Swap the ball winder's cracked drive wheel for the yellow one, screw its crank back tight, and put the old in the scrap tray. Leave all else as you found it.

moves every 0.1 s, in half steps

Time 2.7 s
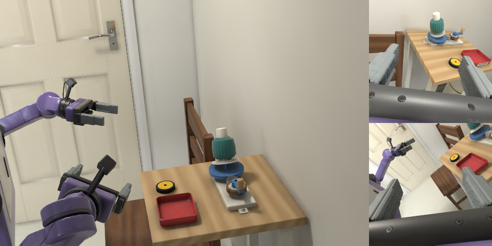C523 R448624478510521597590540483094e381663399 L431647626595512470470497405094e301668633

hold
R500496500 L500496500
R500488500e500488500 L500488500e500488500
R500476500e500476500 L500476500e500476500
R500462500e498460500 L500462500e500460500
R500450500e502452500 L500450500e500452500
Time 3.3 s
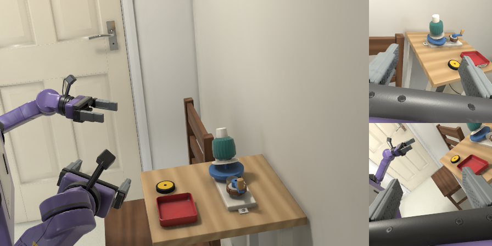C523 R448621478510521597590540483094e381659399 L431644626595512470470497405094e301665633

R500436500e504444499 L500438500e502444502
R500432500e506440499 L500434500e503442505
R500438500e504442499 L500438500e502444502
R500444500e500446500 L500444500e500446502
R500450500e498448500 L500448500e498448500
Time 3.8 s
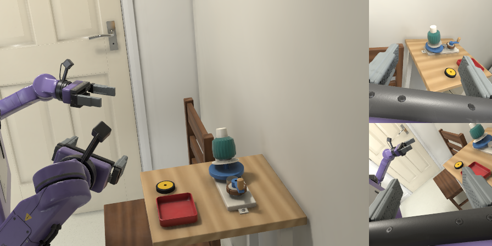C523 R448607478510521597590540483094e382647399 L431630626595512470470497405094e301653634

R500450500e498448500 L500448500e500448500
R500448500e500448500 L500448500e500448500
R500448500e500450500 L500450500e500448498
R500448500e500448500 L500450500e498448498
R500448500e498448500 L500448500e498448498
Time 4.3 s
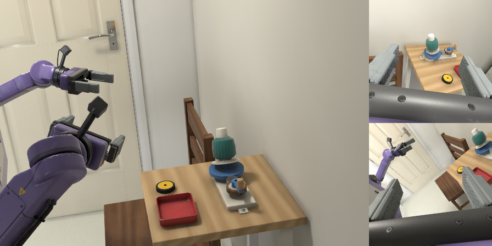C523 R448596478510521597590540483094e382636399 L431619626595512470470497405094e301642634

R500446500e500446500 L500444500e500446500
R500446500e498446500 L500446500e500446500
R500446500e500446500 L500444500e500446500
R500446500e500446500 L500446500e500446500
R500446500e500446500 L500446500e500446500
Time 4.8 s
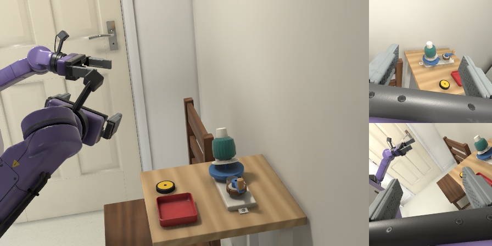C523 R448584478510521597590540483094e382625399 L431608626595512470470497405094e301630634

R500450500e498448500 L500450500e498446498
R500458500e491450502 L500458500e497448495
R500470500e491464502 L500470500e497460495
hold
hold
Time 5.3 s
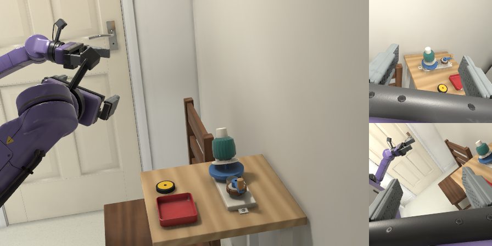C523 R448576478510520597590540483094e381615399 L431600626595512470470497405094e301621633

R500498500
hold
hold
hold
B503500495
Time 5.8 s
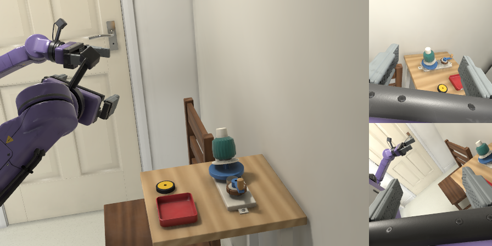C523 R448576478510521597590540483094e381615399 L431599626595512470470497405094e301621633

B513500482
B526499464
R508502500 B537498447
L515504499 B544498437
B546497436
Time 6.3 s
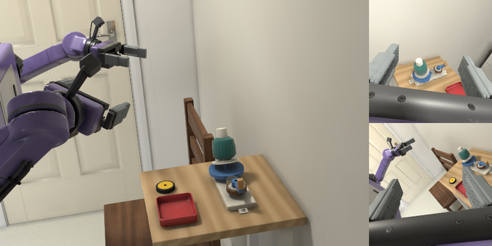C523 R456576466525521595586540468094e377616399 L464600614589512455455497411094e330621641

B542498441
B533498453
B521499471
hold
R493496505 L491498504
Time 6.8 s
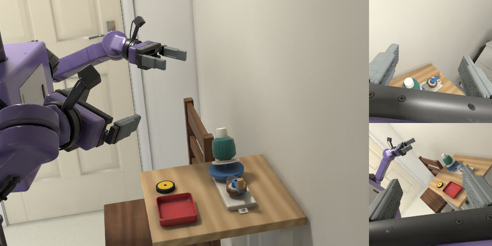C523 R461576455536521591582540458094e373616399 L486600601582512445445497417094e363621646

hold
L495498503
hold
hold
hold
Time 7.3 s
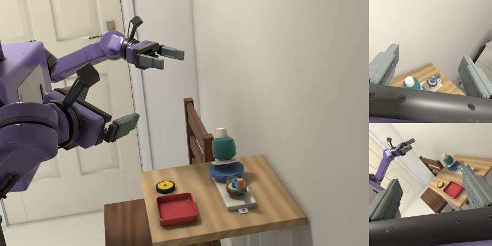C523 R461576456536521591582540459094e374615399 L485599602583512445445497417094e361621645

hold
hold
hold
hold
R507512508496500501500 L506506501507504506500
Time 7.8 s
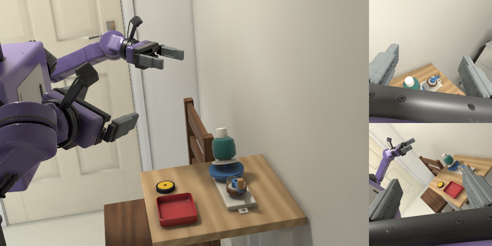C523 R460576456536521591582540458094e374615399 L485599602583512445445497417094e362621645

R513524517492500500500 L511516504516508513500
R528548532485500501500 L523530509530514525500
R542570546477500503500 L534542511542520533500
R553590558471500504500 L540552504553524542500
R560604566466500505500 L540558496558528545492
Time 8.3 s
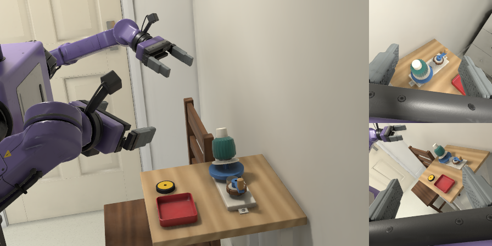C523 R467589464536534587581535453094e376611396 L491607604569543442434505425092e372609655

R563612570464500505500 L537562481562530544500
R562614572462498504496 L533564468565532542477
R564614573463498502500 L535570450565534540500
R565614571463500502492 L538578436564536538474
R565614569463500502500 L543584421560536535500
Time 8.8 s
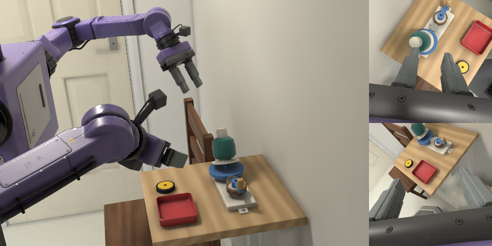C523 R481613480533557575581524446086e392595391 L498622595536584459415512448036e402586659

R565614569462500504497 L545590411555536532479
R565612569462500504500 L549590402549534529500
R565612571462500504500e654410557 L550592398544532526491
R565612571463500502500 L550594398536530522500
R563610570463500502497 L548596398533526519495
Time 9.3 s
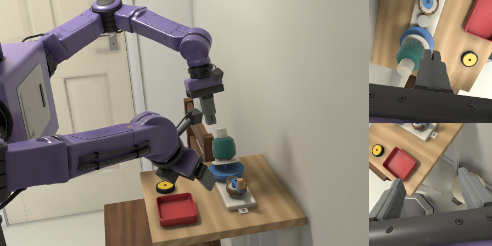C523 R495637495530576557581511442080e422574400 L509642574510598485404506474000e439570639

R560600566465500501500 L545596401527522516500
R553588558469502502500 L540590408524520513500
R540568545475502501500 L530574427516514510500
R528548532484502501500 L521552447511510506500
R515524517 L510528470
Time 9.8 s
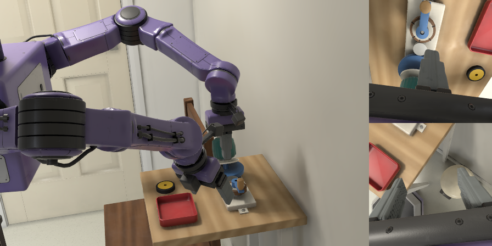C523 R504653505529586541581501441080e445568419 L516658558499600500401499486000e458575613

R507508508496500499500
hold
L500500500500500498500
hold
hold
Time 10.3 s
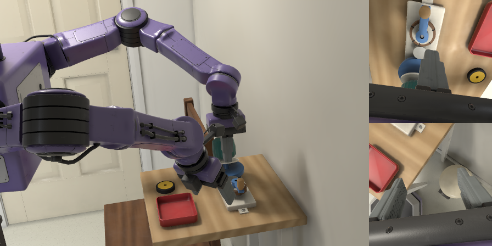C523 R505654505529587540581500441080e447568421 L517659557500600500401500486000e459576611

L501504488
L500510471
L499520447
L500528431
L500540431
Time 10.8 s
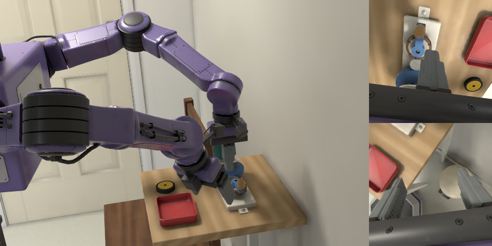C523 R505654505529587540581500441080e447568421 L517663548500600500401500486000e461578605

L499548445500498500500
L499546467
L501540486
L509528496
L518518500
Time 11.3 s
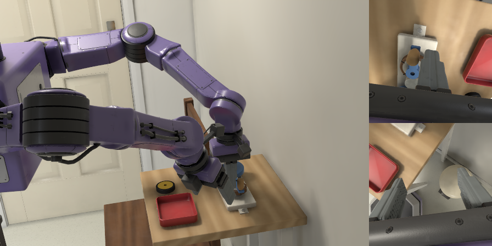C523 R505654505529587540581500441080e447568421 L517671543500600500401500485000e463584598

L529508498
L535502497
L541500500
L546500504
L547500508
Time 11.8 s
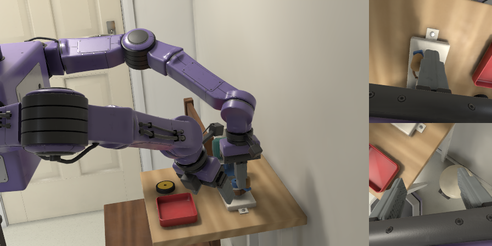C523 R504654506529587540581500441080e447568421 L525672543499600500401499485000e464587593

L539500508
L523500507
L511498504
hold
hold
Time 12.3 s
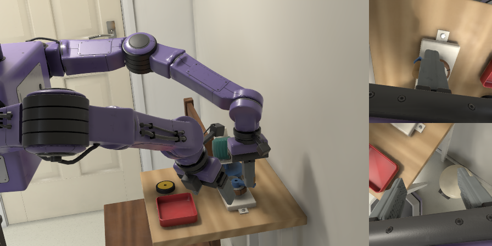C523 R505654505529587540581500441080e447568421 L529672544500600500401500485000e464589590

hold
L519500518
L535500538
L543500568
L530500590
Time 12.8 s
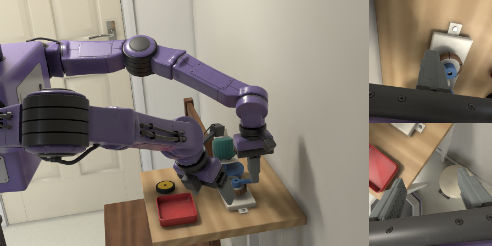C523 R505654505529587540581500441080e447568421 L534672551500600500401500485000e464591589

L501500604
L466500603
L427498583
L401498553
L390498510
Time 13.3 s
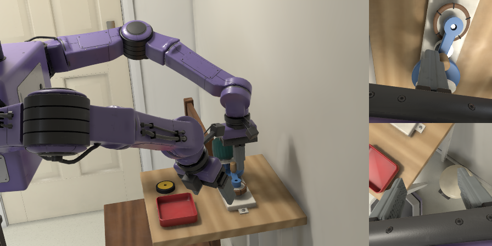C523 R505654506529587540581500441080e447568421 L523672569501600500401501485000e460585611

L392500471
L410500434
L435500409
L477500393
R500500500 L515500391
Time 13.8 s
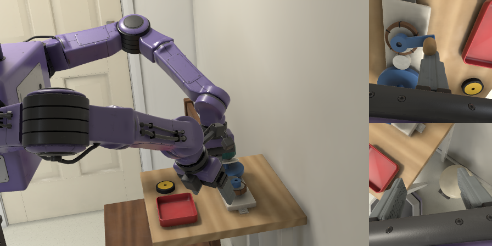C523 R505654506529587540581500441080e447568421 L509672556500600500401500485000e459581613

L555500405
L583500427
L603500466
L610500503
L599500545
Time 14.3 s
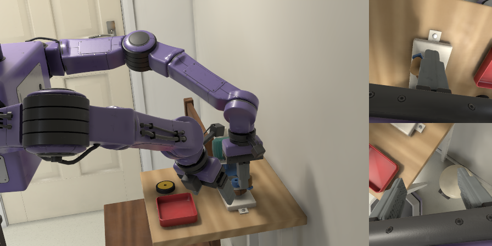C523 R505654505529587540581500441080e447568421 L527672544499600501401499485000e464588592

L580498578
L542500601
L509500612
L466500605
L432498588
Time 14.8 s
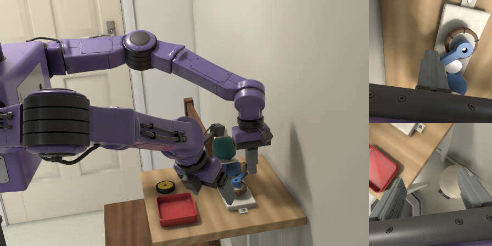C523 R505654505529587540581500441080e447568421 L532672564500600500401500485000e463590599

L403498553
L390498518
L391498473
L406500439
L437500409
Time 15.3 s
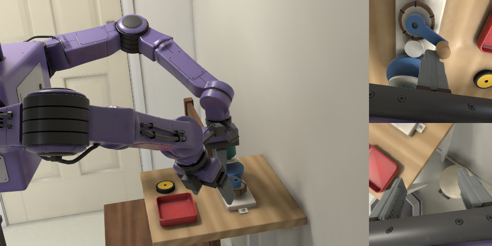C523 R505654506529587540581500441080e447568421 L511672563501600500401501485000e457582617

L469500393
L512500392
L547500402
L580500429
L601500458
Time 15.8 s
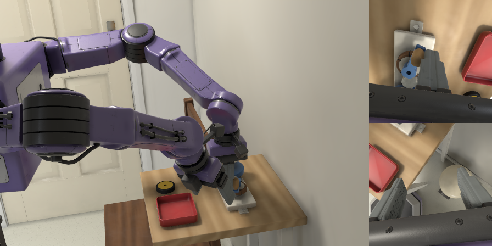C523 R505654505529587540581500441080e447568421 L518672543499600501401500485000e463585601

L610500503
L602500540
L580498576
L550500601
L510500610
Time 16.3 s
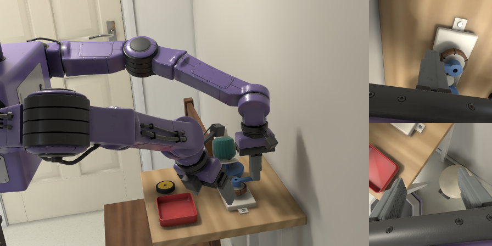C523 R505654505529587540581500441080e447568421 L535672554499600500401499485000e464592590

L473500609
L434498588
L408498560
L392498518
L390498479
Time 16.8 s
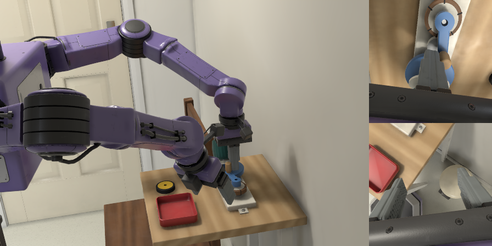C523 R505654506529587540581500441080e447568421 L520672568501600500401501485000e459584614

L404500441
L428500415
L469500395
L505500389
L547500402
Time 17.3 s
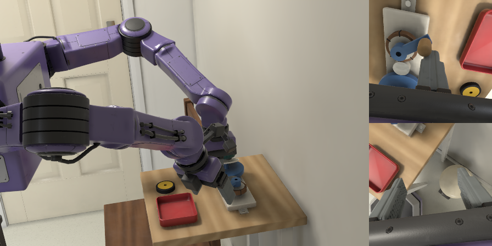C523 R505654506529587540581500441080e447568421 L510672550500600501401500485000e460583610

L574500420
L587500457
L576500489498498500500
L537496520498486498500
L496496538498472498500
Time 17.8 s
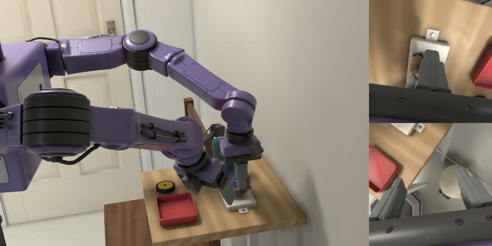C523 R505654505529587540581500441080e447568421 L524672544499600500402499481000e464588594

L479494553500462498500
L483496562500458500524
L496496556500456500500
L505498544500456500527
L505500524500456500500
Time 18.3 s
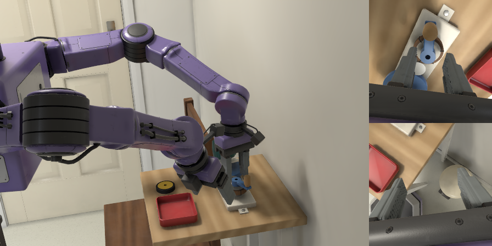C523 R505654505529587540581500441080e447568421 L522671555500600500412500452042e462586605

L504500511500458500500
L500500502500470500500
hold
hold
hold
hold
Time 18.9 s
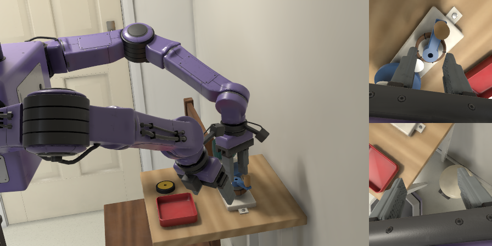C523 R505654505529587540581500441080e447568421 L522671556500600500422500438042e462586606

L500506500500504500500
L500514500500508500500
L500524500500512500500
L500528500500514500500
L500526500500512500500
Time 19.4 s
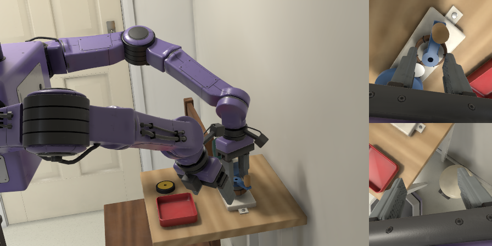C523 R505654505529587540581500441080e447568421 L522675555500600500417500444042e462588605

L500520502
hold
hold
hold
L500500500500500500460
L500500500500500500460
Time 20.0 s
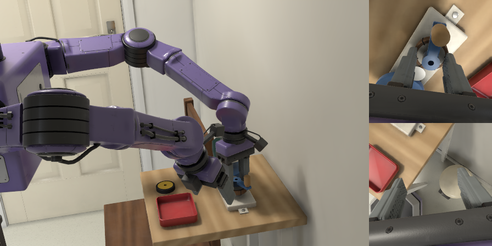C523 R505654505529587540581500441080e447568421 L522677556500600500416500445042e462589605

L500500500500500500466
L500500500
L500498500500498500500
L500494500500486500500
L500490500500476500500
L500492500500478500500
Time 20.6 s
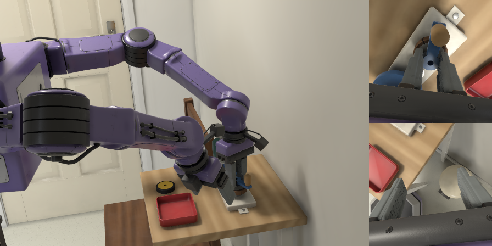C523 R505654505529587540581500441080e447568421 L522676556500600500420500440025e462589605

L500494500500486500500
L500498500
hold
hold
L500494500
L500490500
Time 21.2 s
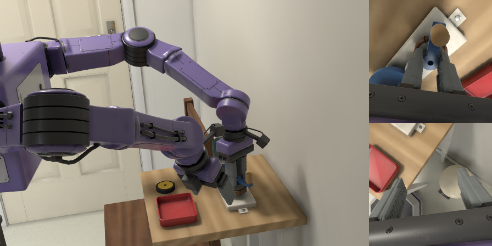C523 R505654505529587540581500441080e447568421 L522675556500600500424500435025e462588605

L500480500
L498476500
L491476502502506500500
L483484505504512503500
L470492508507522504500
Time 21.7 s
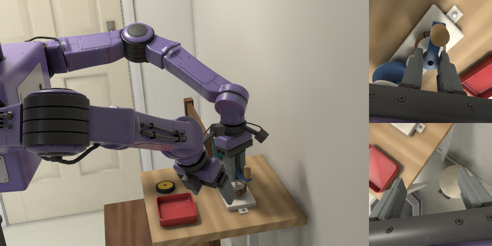C523 R505654505529587540581500441080e447568421 L521671556500600501422500437025e461585606

L457500509511530506500
L447504511513536507500
L442504512513538507500
L442504514513540507500
L442506514513540507500
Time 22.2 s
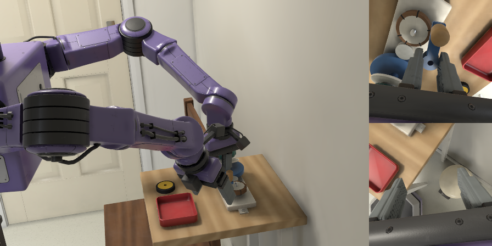C523 R505654505529587540581500441080e447568421 L512671558497600509410501456025e460581609

L446512513513536507500
L453524511513532505500
L466542507509524504500
L479560504
L489568502502506502500
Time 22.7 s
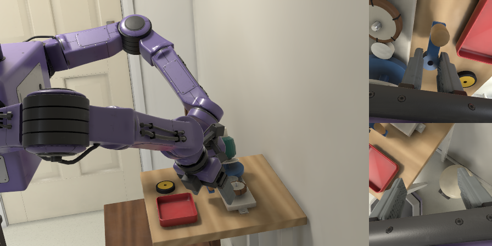C523 R505654505529587540581500441080e447568421 L501678560496598518402500480025e460581609

L498562502
L500546500
L500528500
hold
L498506500
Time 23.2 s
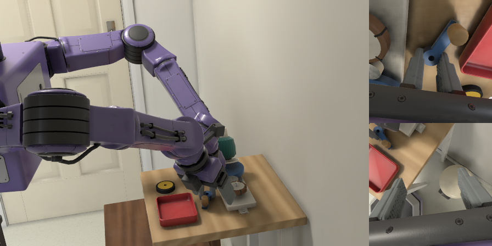C523 R505654505529587540581500441080e447568421 L501687560496598518402500480023e461587607

hold
hold
hold
L500500500500500500516
hold
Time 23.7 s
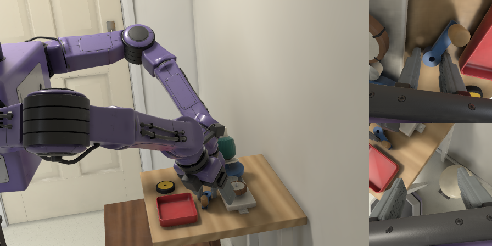C523 R505654505529587540581500441080e447568421 L501687560496598518402500480039e461587607

hold
hold
L500498500
L500490500
L500478500
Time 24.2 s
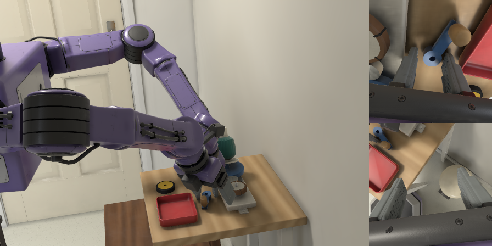C523 R505654505529587540581500441080e447568421 L501687560496598518402500480039e461587607

L500458500
L498446500
L493444503497494495500
R500500502 L486454507495484493500
R504502511 L475466513488470487500
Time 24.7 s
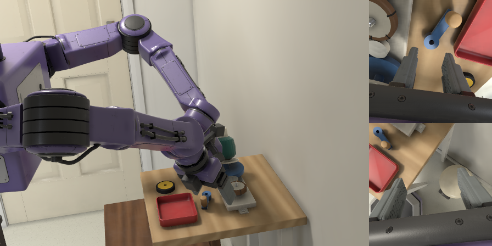C523 R505654505529587540581500441080e447568421 L500677561498599516403502475039e460581611

R507506524500498500500 L463476519485456485500
R515514546500494500500 L454486525480446479500
R523520566500492500500 L451490529478440477503
R531526588500488500500 L451494529476438477500
R535530604500488498500 L449496528476436477510
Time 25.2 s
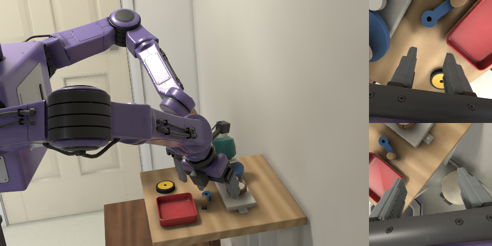C523 R509658518527587542584500445080e453571430 L490674566510599503422510438052e451579628

R539534615500486498500 L449500528476436477500
R540534619500486498500 L449504528476436477512
R540532621500486500500 L451508531476436477500
R539532616500486500500 L451508531476438477511
R537530606500486498500 L453508529476440477500
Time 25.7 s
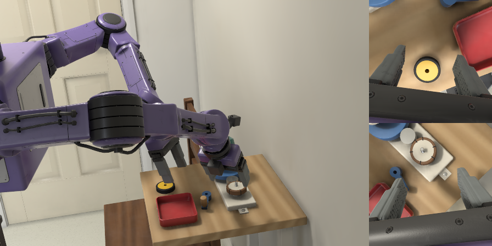C523 R517665542522587544589500454080e463581452 L479675573529596495460507409075e437584644

R532526591502488498500 L455508527478442477505
R524520568502492498500 L465506521483454482500
R517512546 L474504515488466487500
R509508524500498498500 L486502509
L493500505496492497500
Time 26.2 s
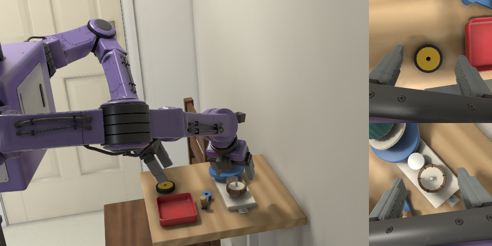C523 R521668555520587546591500459080e464590466 L473676576540591494487500401080e427589651

L498500502
hold
hold
R503512507 L502516498
R506528511 L502532498
R507548514 L502550498
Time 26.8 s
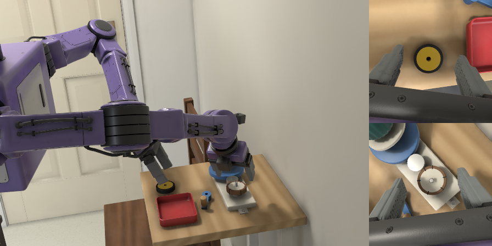C523 R522669555521587546591500459080e464592468 L473677576541591494487500401080e427590650

R506556509 L502558498e519528488
R503550507 L502550498
R502534502 L500534498
R500516500
hold
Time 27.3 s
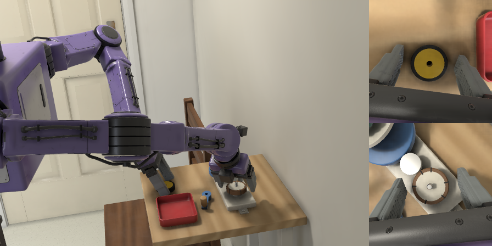C523 R523679557520587546591500459080e463598472 L474687576540591494487499401080e430594648

hold
hold
R500500500500500500460 L500500500502500500460
R500500500500500500460 L500500500502500500460
R500500500500500500460 L500500500500500500460
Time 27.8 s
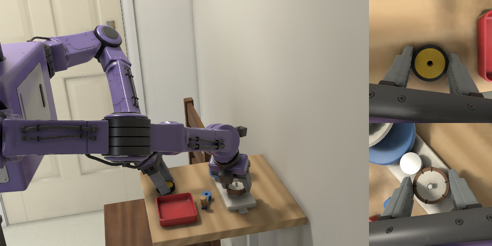C523 R522679557521587546591500459055e463598472 L474687576540591495487500401054e431594648

R500500500500500500490 L500500500500500500490
R500500500500500500490 L500500500500500500490
R500500500500500500490 L500500500500500500490
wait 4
R500490500 L500490500
R500478500 L498478500
R500458500 L500458500
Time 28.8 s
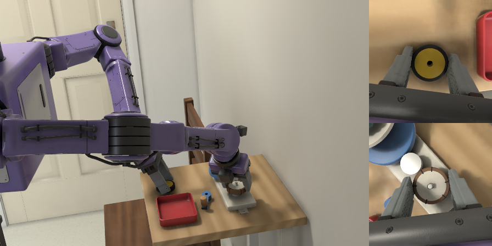C523 R522678557520587546591500459055e463598471 L474686576540591494487500401054e430593649

R498444498 L500442498
R487450493500504500500 L511434494500504500500
R468466485500508500500e504446470 L527436487500510500500e493484505
R438488473500516500500 L554444477500518500500
R412500461500522500500 L577450465500526500500e536472475
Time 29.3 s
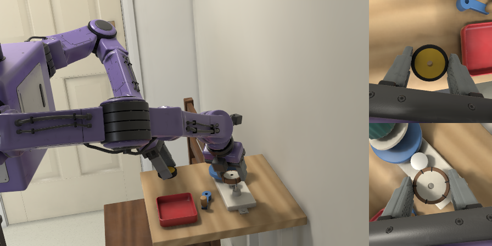C523 R518670555523586545589500455055e464588466 L477673575540591493482500402054e428589650

R390508450500528502500 L597462455500534500500
R379510444500532502500 L609472449500538500500
R373512443500532502500 L615486447500540500500
R373512443500532502500 L617492447498542498500
R377512445500532502500 L615498450498540498500
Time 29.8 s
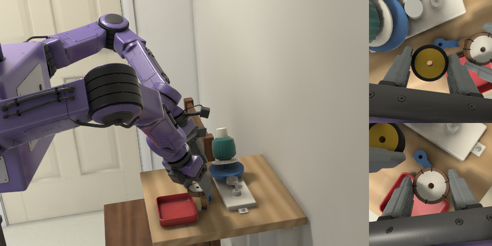C523 R493672544532587538577500437055e462572459 L500668565536592483457500410054e441584640

R388510450500530500500 L610500452498538498500
R410506461500526500500 L599504455500534500500
R434504472500518500500 L586508461500530500500
R464502486500510500500 L563514472500524498500
R483502494 L543518482498516498500
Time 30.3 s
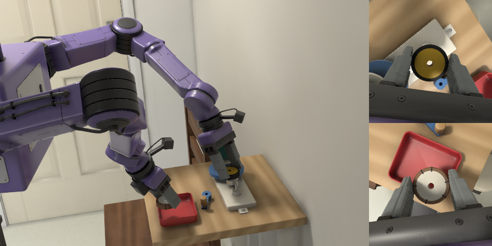C523 R475673536538587533566500425055e461572453 L520669555531592474436500423054e452586627

R496502499500502500500 L522520492
R498500500 L509516498
L502510500
hold
hold
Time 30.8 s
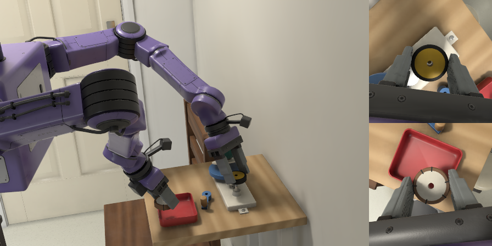C523 R475673535538587533565500424055e461572453 L523672554530591473433500426054e453588625

hold
L500504500
L500508500
L498512500
L498514500
hold
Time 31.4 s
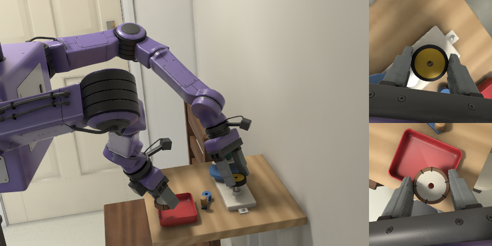C523 R475673535538587533565500424055e461572453 L523674554530591473433500426054e454589625

hold
hold
L500500500
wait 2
L500502500
L500506500
L500510500
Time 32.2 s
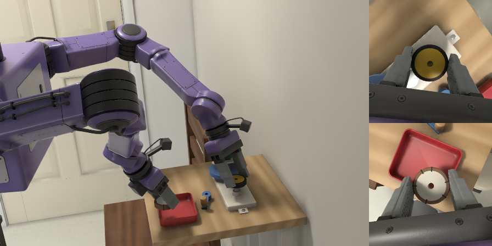C523 R475673535538587533565500424055e461572453 L523675554530591473433500426054e454589625

L500514500
L500512500
L500510500
L500506500
hold
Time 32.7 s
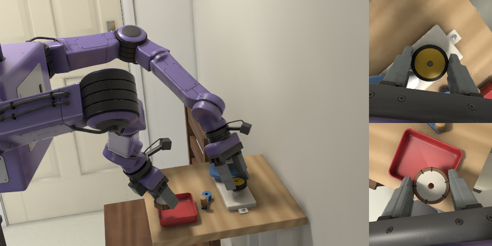C523 R475673535538587533565500424055e461572453 L523677554531591472433500426054e454590624

hold
L498506500
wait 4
L500506500
hold
hold
L502506500
hold
hold
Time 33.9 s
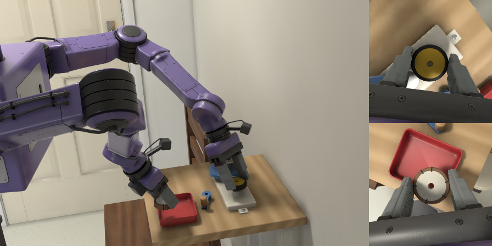C523 R475673535538587533565500424055e461572453 L523677554531591472433500426054e454590624

L502506502
L500506502
L498506502
L496506499
L496506497
L499506496
L501506494
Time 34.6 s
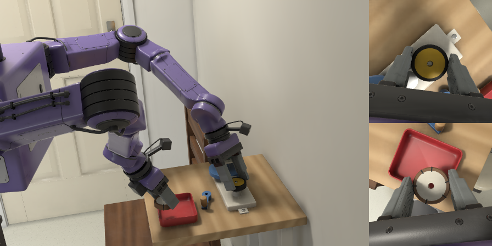C523 R475673535538587533565500424055e461572453 L523677554531591473433500425054e454591624

L505502497
L506498499
L505498503
L505498505
L501498504
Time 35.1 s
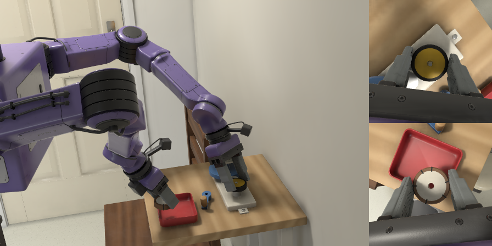C523 R475673535538587533565500424055e461572453 L523678554530591473433499426054e454591624

L499498504
L500498502
L500500498
hold
hold
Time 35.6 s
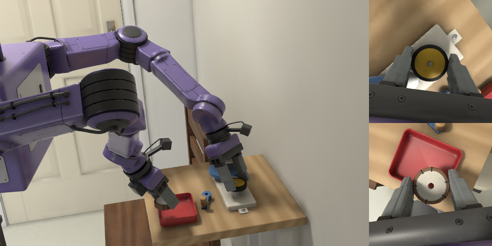C523 R475673535538587533565500424055e461572453 L523677554530591473433500426054e454591624

hold
L500504500
L500510500
L500514500
L500514500
L500510500
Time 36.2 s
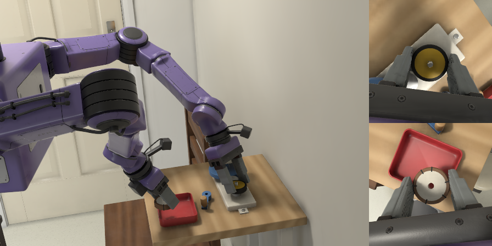C523 R475673535538587533565500424055e461572453 L523679554530591473433500425054e454592623

hold
hold
hold
L500500500500502500521
hold
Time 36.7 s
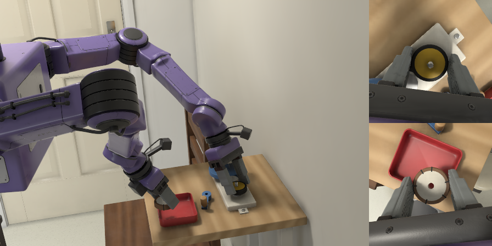C523 R475673535538587533565500424055e461572453 L523680554530591472433500426071e454592623

hold
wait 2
L500492500
L500482500
L500466500
L498458500
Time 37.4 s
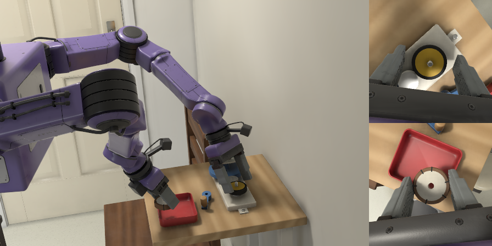C523 R475673535538587533565500424055e461572453 L523677554530591472433500426075e454591624

L496458501504502503500
L487468501507508504500
L481480504515516507500
L470490506520524510500
L464494507523528515500
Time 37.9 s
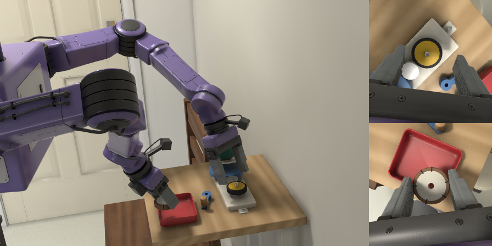C523 R475673535538587533565500424055e461572453 L520671555524595478426503433075e454586624

L459494510527532516497
L459496510529532516500
L459498512529534516492
L459502512529532516500
L459506512529532516489
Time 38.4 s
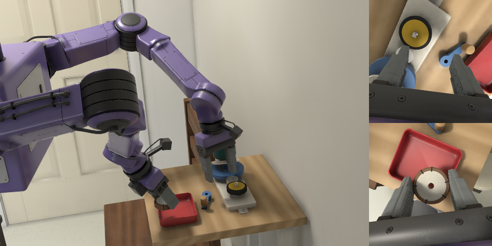C523 R475673535538587533565500424055e461572453 L511671557509599494412505454053e456580619

L459510512529532516500
L461514512527534516490
L463514513527532516500
L465514511525530516496
L472510508520524512500
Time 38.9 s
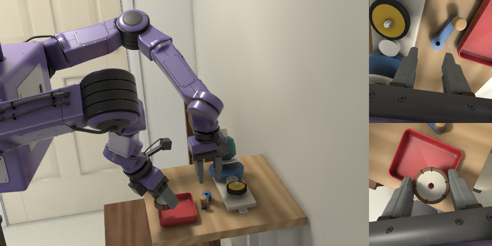C523 R475673535538587533565500424055e461572453 L503674560498599513403501476039e459577611

L480506506515516507500
L489502504509510504500
hold
hold
hold
L500502498500504500500
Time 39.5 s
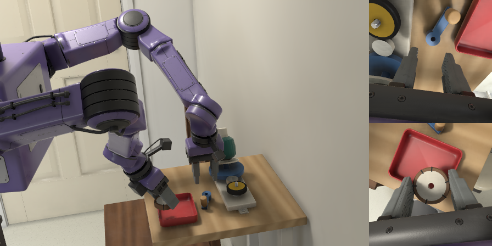C523 R475673535538587533565500424055e461572453 L501674560497598519402500482039e460577608

L500504498498512500500
L499508496500524500500
L499508496500532500500
L499510494500538500500
L501512494500540500500
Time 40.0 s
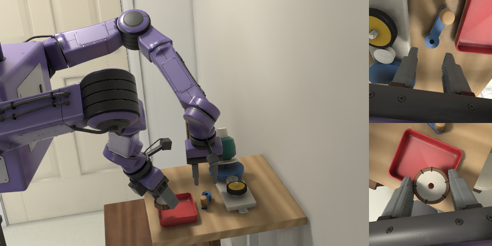C523 R475673535538587533565500424055e461572453 L501676560500598519400500499039e460577607

L501524494500534500500
L499536496500526500500
L499550496
L500554498500508500500
L500546500
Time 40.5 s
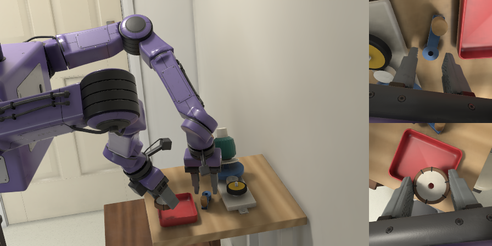C523 R475673535538587533565500424055e461572453 L501684559503598519401500517039e461581605

L500530500
hold
L500506500
hold
L500500500
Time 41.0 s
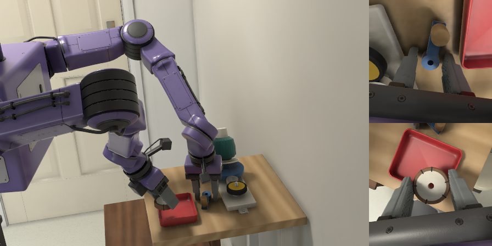C523 R475673535538587533565500424055e461572453 L501688559503598519402500517039e462583604

hold
hold
hold
L500500500500500500461
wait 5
L500490500
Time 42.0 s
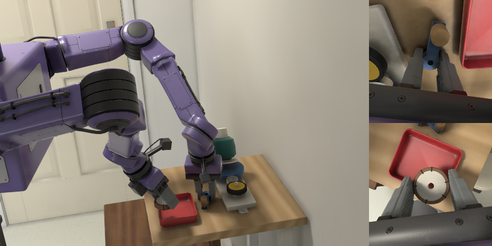C523 R475673535538587533565500424055e461572453 L501688559503598519402500517025e462583604

L500478500
L500458500
L500442500
L506436499498496500500
L515438497496490501500
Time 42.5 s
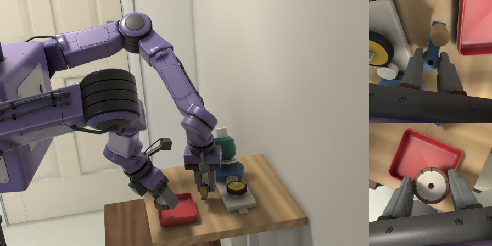C523 R475673535538587533565500424055e461572453 L501679559503598519401500517025e461578606

L530448494492484500500
L546456493488476499500
L559472492484470499500
L565484491482466500500
L566498489482466500500
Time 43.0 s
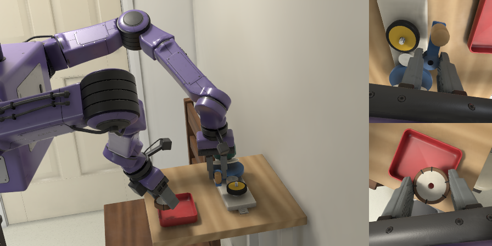C523 R475673535538587533565500424055e461572453 L509671557501599511400501502025e460578607

L564504489484468499500
L553510491486474499500
L540512494490480498500
L523512497494488499500
L511510498
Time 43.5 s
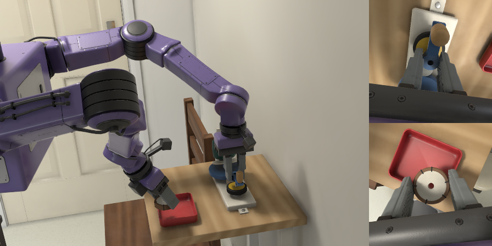C523 R475673535538587533565500424055e461572453 L521672556500600501402500482025e462584604

L504508499498498500500
hold
hold
hold
L498504502
L498508502
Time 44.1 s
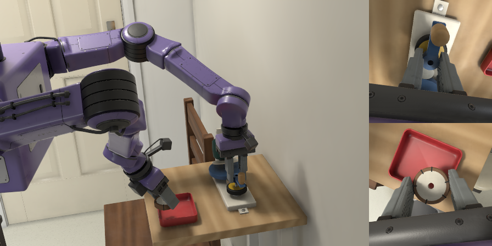C523 R475673535538587533565500424055e461572453 L522673555500600500402500480025e462585604

L498512502
L498512500
hold
hold
hold
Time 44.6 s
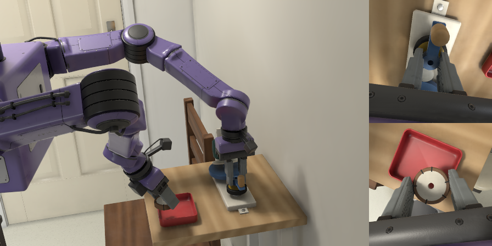C523 R475673535538587533565500424055e461572453 L522676556500600500402500480025e462586604

hold
L500506500
L500510500
hold
L502504500500504500500
L502502500500524500500
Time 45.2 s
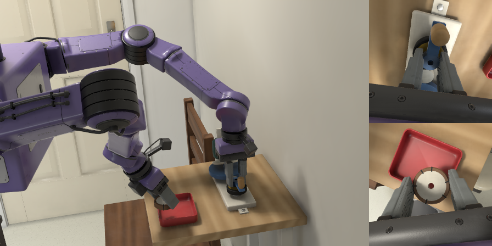C523 R475673535538587533565500424055e461572453 L522677556500600500402500481025e462587603

L502502500500548500500
L502502500500580500500
L502502500500600500500
L502502500500600500500
L502502500500586500500
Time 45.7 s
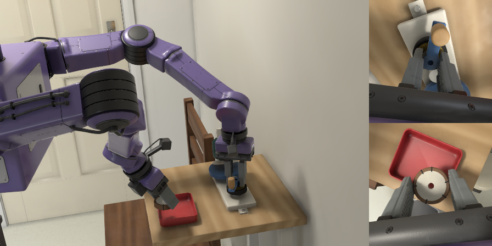C523 R475673535538587533565500424055e461572453 L522677556500600500408500539025e462587603

L502498500500554500500
L502494500500528500500
hold
hold
hold
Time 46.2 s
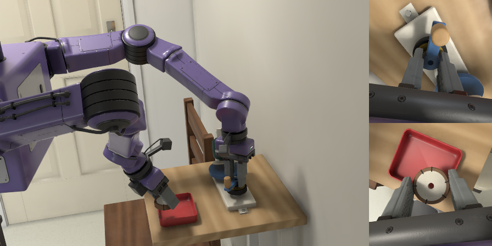C523 R475673535538587533565500424055e461572453 L522677556500600500417500555025e462586603

L502494498500500500513
hold
hold
hold
L500498502
L500490502
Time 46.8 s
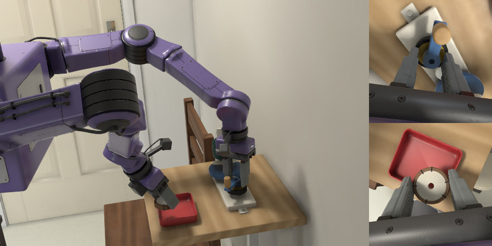C523 R475673535538587533565500424055e461572453 L522676555500600500417500555038e462586603

L500480502500498500500
L498476500500488500500
L500476498500478500490
L506484489500468500500
L513492478500466500472
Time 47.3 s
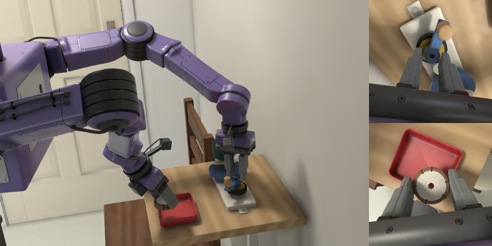C523 R475673535538587533565500424055e462572453 L522671555500600500410500544014e462584604

L514498462500464500500
L512500451500464500500
L502500443500464500500
L485500444500464500500
L461500461500466498500
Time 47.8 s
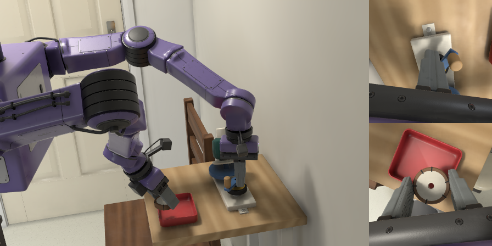C523 R475673535538587533565500424055e461572453 L523672544499600500402499518000e464586595

L442500486500466498500
L425500525500466500500
L422500559500464500500
L438500589498464502500
L471498608500466500500
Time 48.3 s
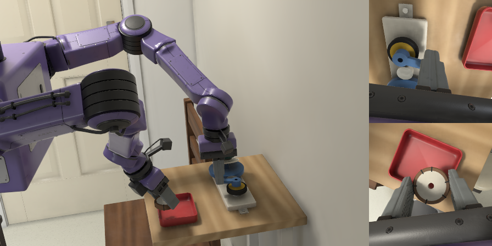C523 R475673535538587533565500424055e462572453 L509672553501600500400500493000e460580608

L520498610500476502500
L557500598
L593502564
L610502529
L612500481
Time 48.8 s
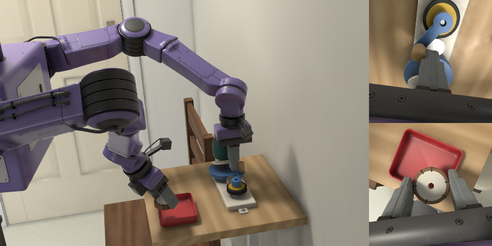C523 R475673536538587532565500424055e461572453 L524672568499600500401499485000e459583613

L600498443
R500500500 L567498406
L530500388
L483500384
L446500397
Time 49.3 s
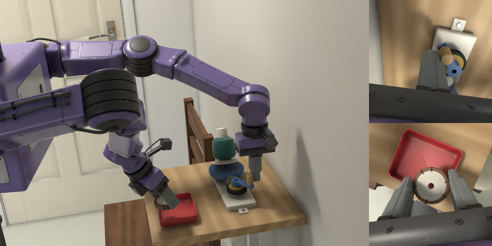C523 R475673535538587533565500424055e462572453 L533672549499600500401499485000e464591589

L413498429
L391498465
L387498513
L396498550
L425498584
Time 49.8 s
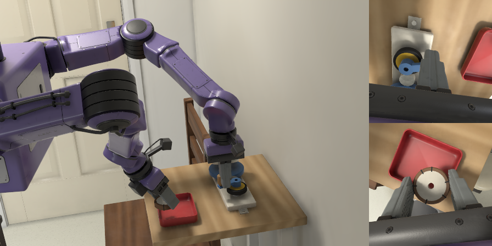C523 R475673535538587533565500424055e462572453 L512671547500600500401500485000e462582602

L459500608
L505502613
L545502606
L584500577
L607500545
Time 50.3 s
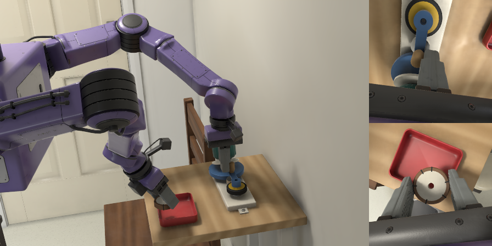C523 R475673536538587532565500424055e462572453 L517672568499600499401499485000e458581616

L613500497
L605500457
L577498416500500498500
L543498391
L498498381
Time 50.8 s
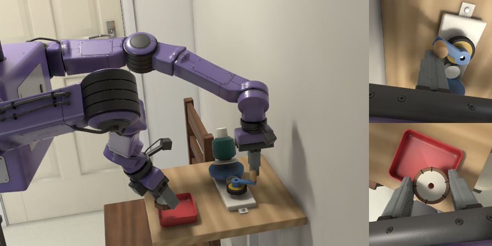C523 R475673536538587532565500424055e462572453 L535672556499600500401499485000e464590594

L460498389
L424500417
L398500452
L386500499
L390498538e482446596
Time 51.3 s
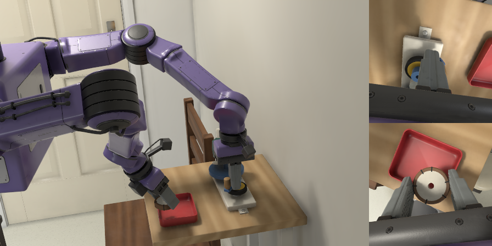C523 R475673536538587533565500424055e462572453 L518672544501600500401501485000e463584596

L415498576
L444498601
L491500612
L532502611
L574502587
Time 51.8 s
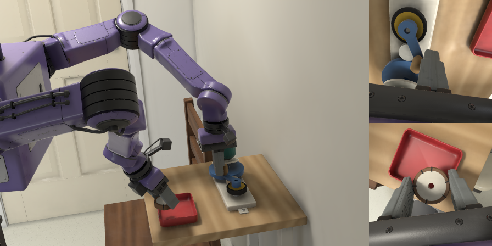C523 R475673536538587533565500424055e462572453 L512671564500600500401500485000e458578615

L598502557
L612500509
L611500470
L589498429
L557498402
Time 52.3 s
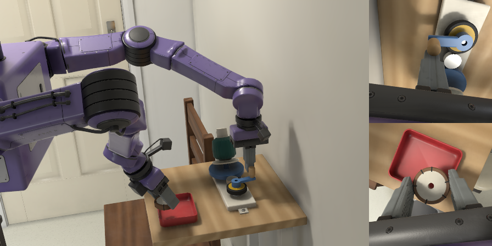C523 R475673536538587532565500424055e462572453 L532672564499600500401499485000e463587601

L519498398
L490500410
L481500445
hold
L495500493
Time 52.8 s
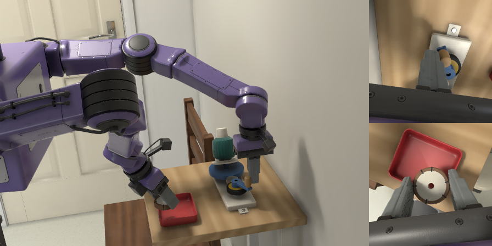C523 R475673535538587533565500424055e462572453 L533672549500600500401500485000e464590588

hold
hold
hold
L495500495
L488500491
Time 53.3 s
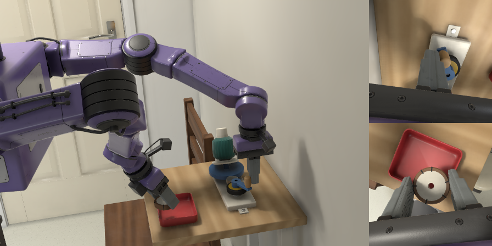C523 R475673535538587533565500424055e462572453 L532672548500600500401500485000e464590588

L481500486
L477500483
L477498483
L476498487
L478500487
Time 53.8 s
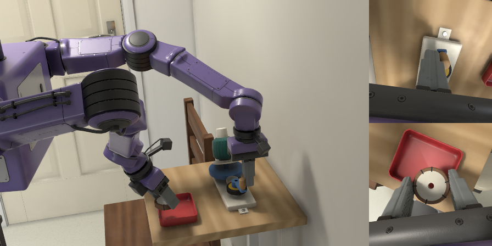C523 R475673536538587533565500424055e462572453 L529672545500600500401500485000e464587590

L480500490
hold
hold
L493500494
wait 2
L491500494
L489500494
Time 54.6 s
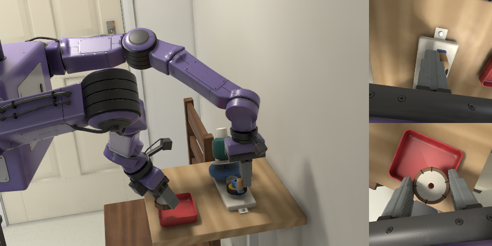C523 R475673536538587532565500424055e462572453 L527672545501600500401501485000e464586591

hold
hold
hold
L497498495
L507492495
L509474496
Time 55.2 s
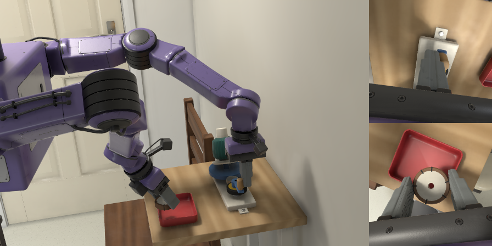C523 R475673536538587532565500424055e462572453 L528672545500600500401500485000e464587591

L505454497
L500442500
L491440504500500500510
L477438512499500496500
R502500502 L459436522498500489518
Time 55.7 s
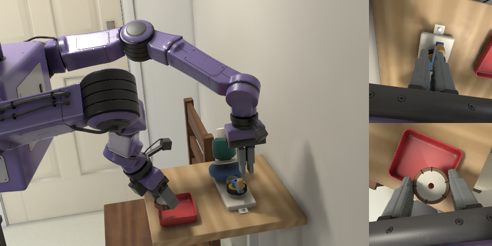C523 R475673535538587533565500424055e462572453 L527661545501600500401501485010e463580594

R506500509500506500500 L441436539498500481500
R514502519500512500500 L427438554496500472520
R526506534500522500500 L419442567494500468500
R536514544500528500500 L413444572495500466521
R532528541500526500500 L413446574495500466500
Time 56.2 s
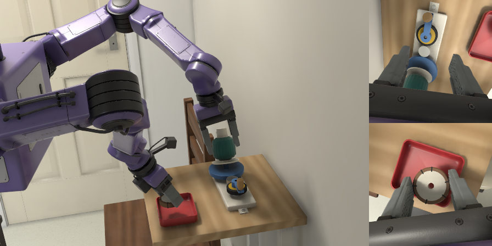C523 R478674539540587529559500419055e463575459 L514649554518598498403517485062e452565619

R524544530500518500500 L411446573495500466517
R513552515 L414448570494500468500
R505552505500504498500 L419450563496500471507
R500538500 L436462550497500477500
R498524500 L456472536497498483500
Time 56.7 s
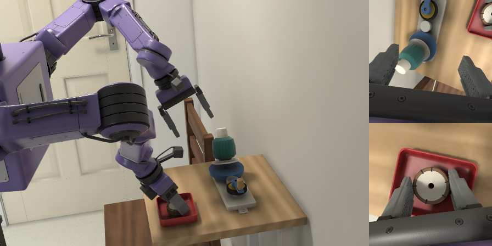C523 R482684544543587525550500413055e464583466 L495637570543590493410541484094e430561642

R500512500 L475486519
hold
hold
hold
R500502498500500500510
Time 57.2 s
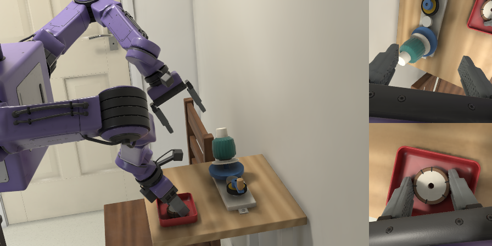C523 R482685544544586525550500413055e464584466 L492635572546588493412545483094e426562645

hold
hold
hold
R500498500
R500490500
R500480500
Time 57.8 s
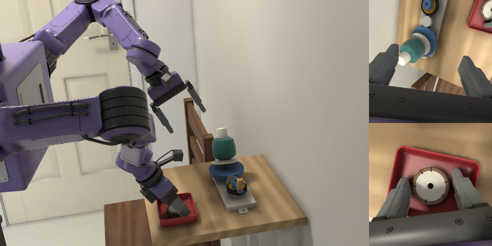C523 R482685544544586525550500413065e464584466 L492635572546589493412544483094e426562645

R500462500
R498450500500500500504 L500500500
R493442496
R482442488500500502510
R466436478
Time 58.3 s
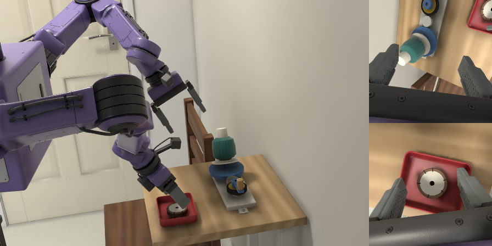C523 R481676543543587525550500413079e463577463 L492635573546589493412544483094e426562645

R451430471500500500511
R440426465
R438430464500500500504
R447444470
R461460480
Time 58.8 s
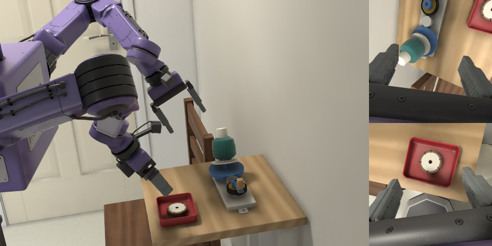C523 R469661537543586525550500413094e460566455 L492635572546589493412544483094e426562645

R480478490
R491490494
hold
hold
hold
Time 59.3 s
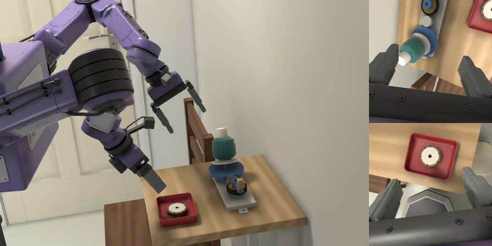C523 R467658535543587525550500413094e459564454 L492635573546589493412544483094e426562645

hold
hold
hold
hold
hold
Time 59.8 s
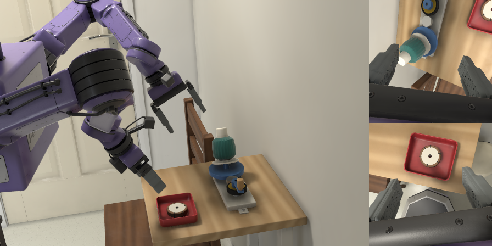C523 R467658535543587525550500413094e459564454 L492635573546589493412544483094e426562645

hold
hold
hold
hold
hold
hold
R500500500
done
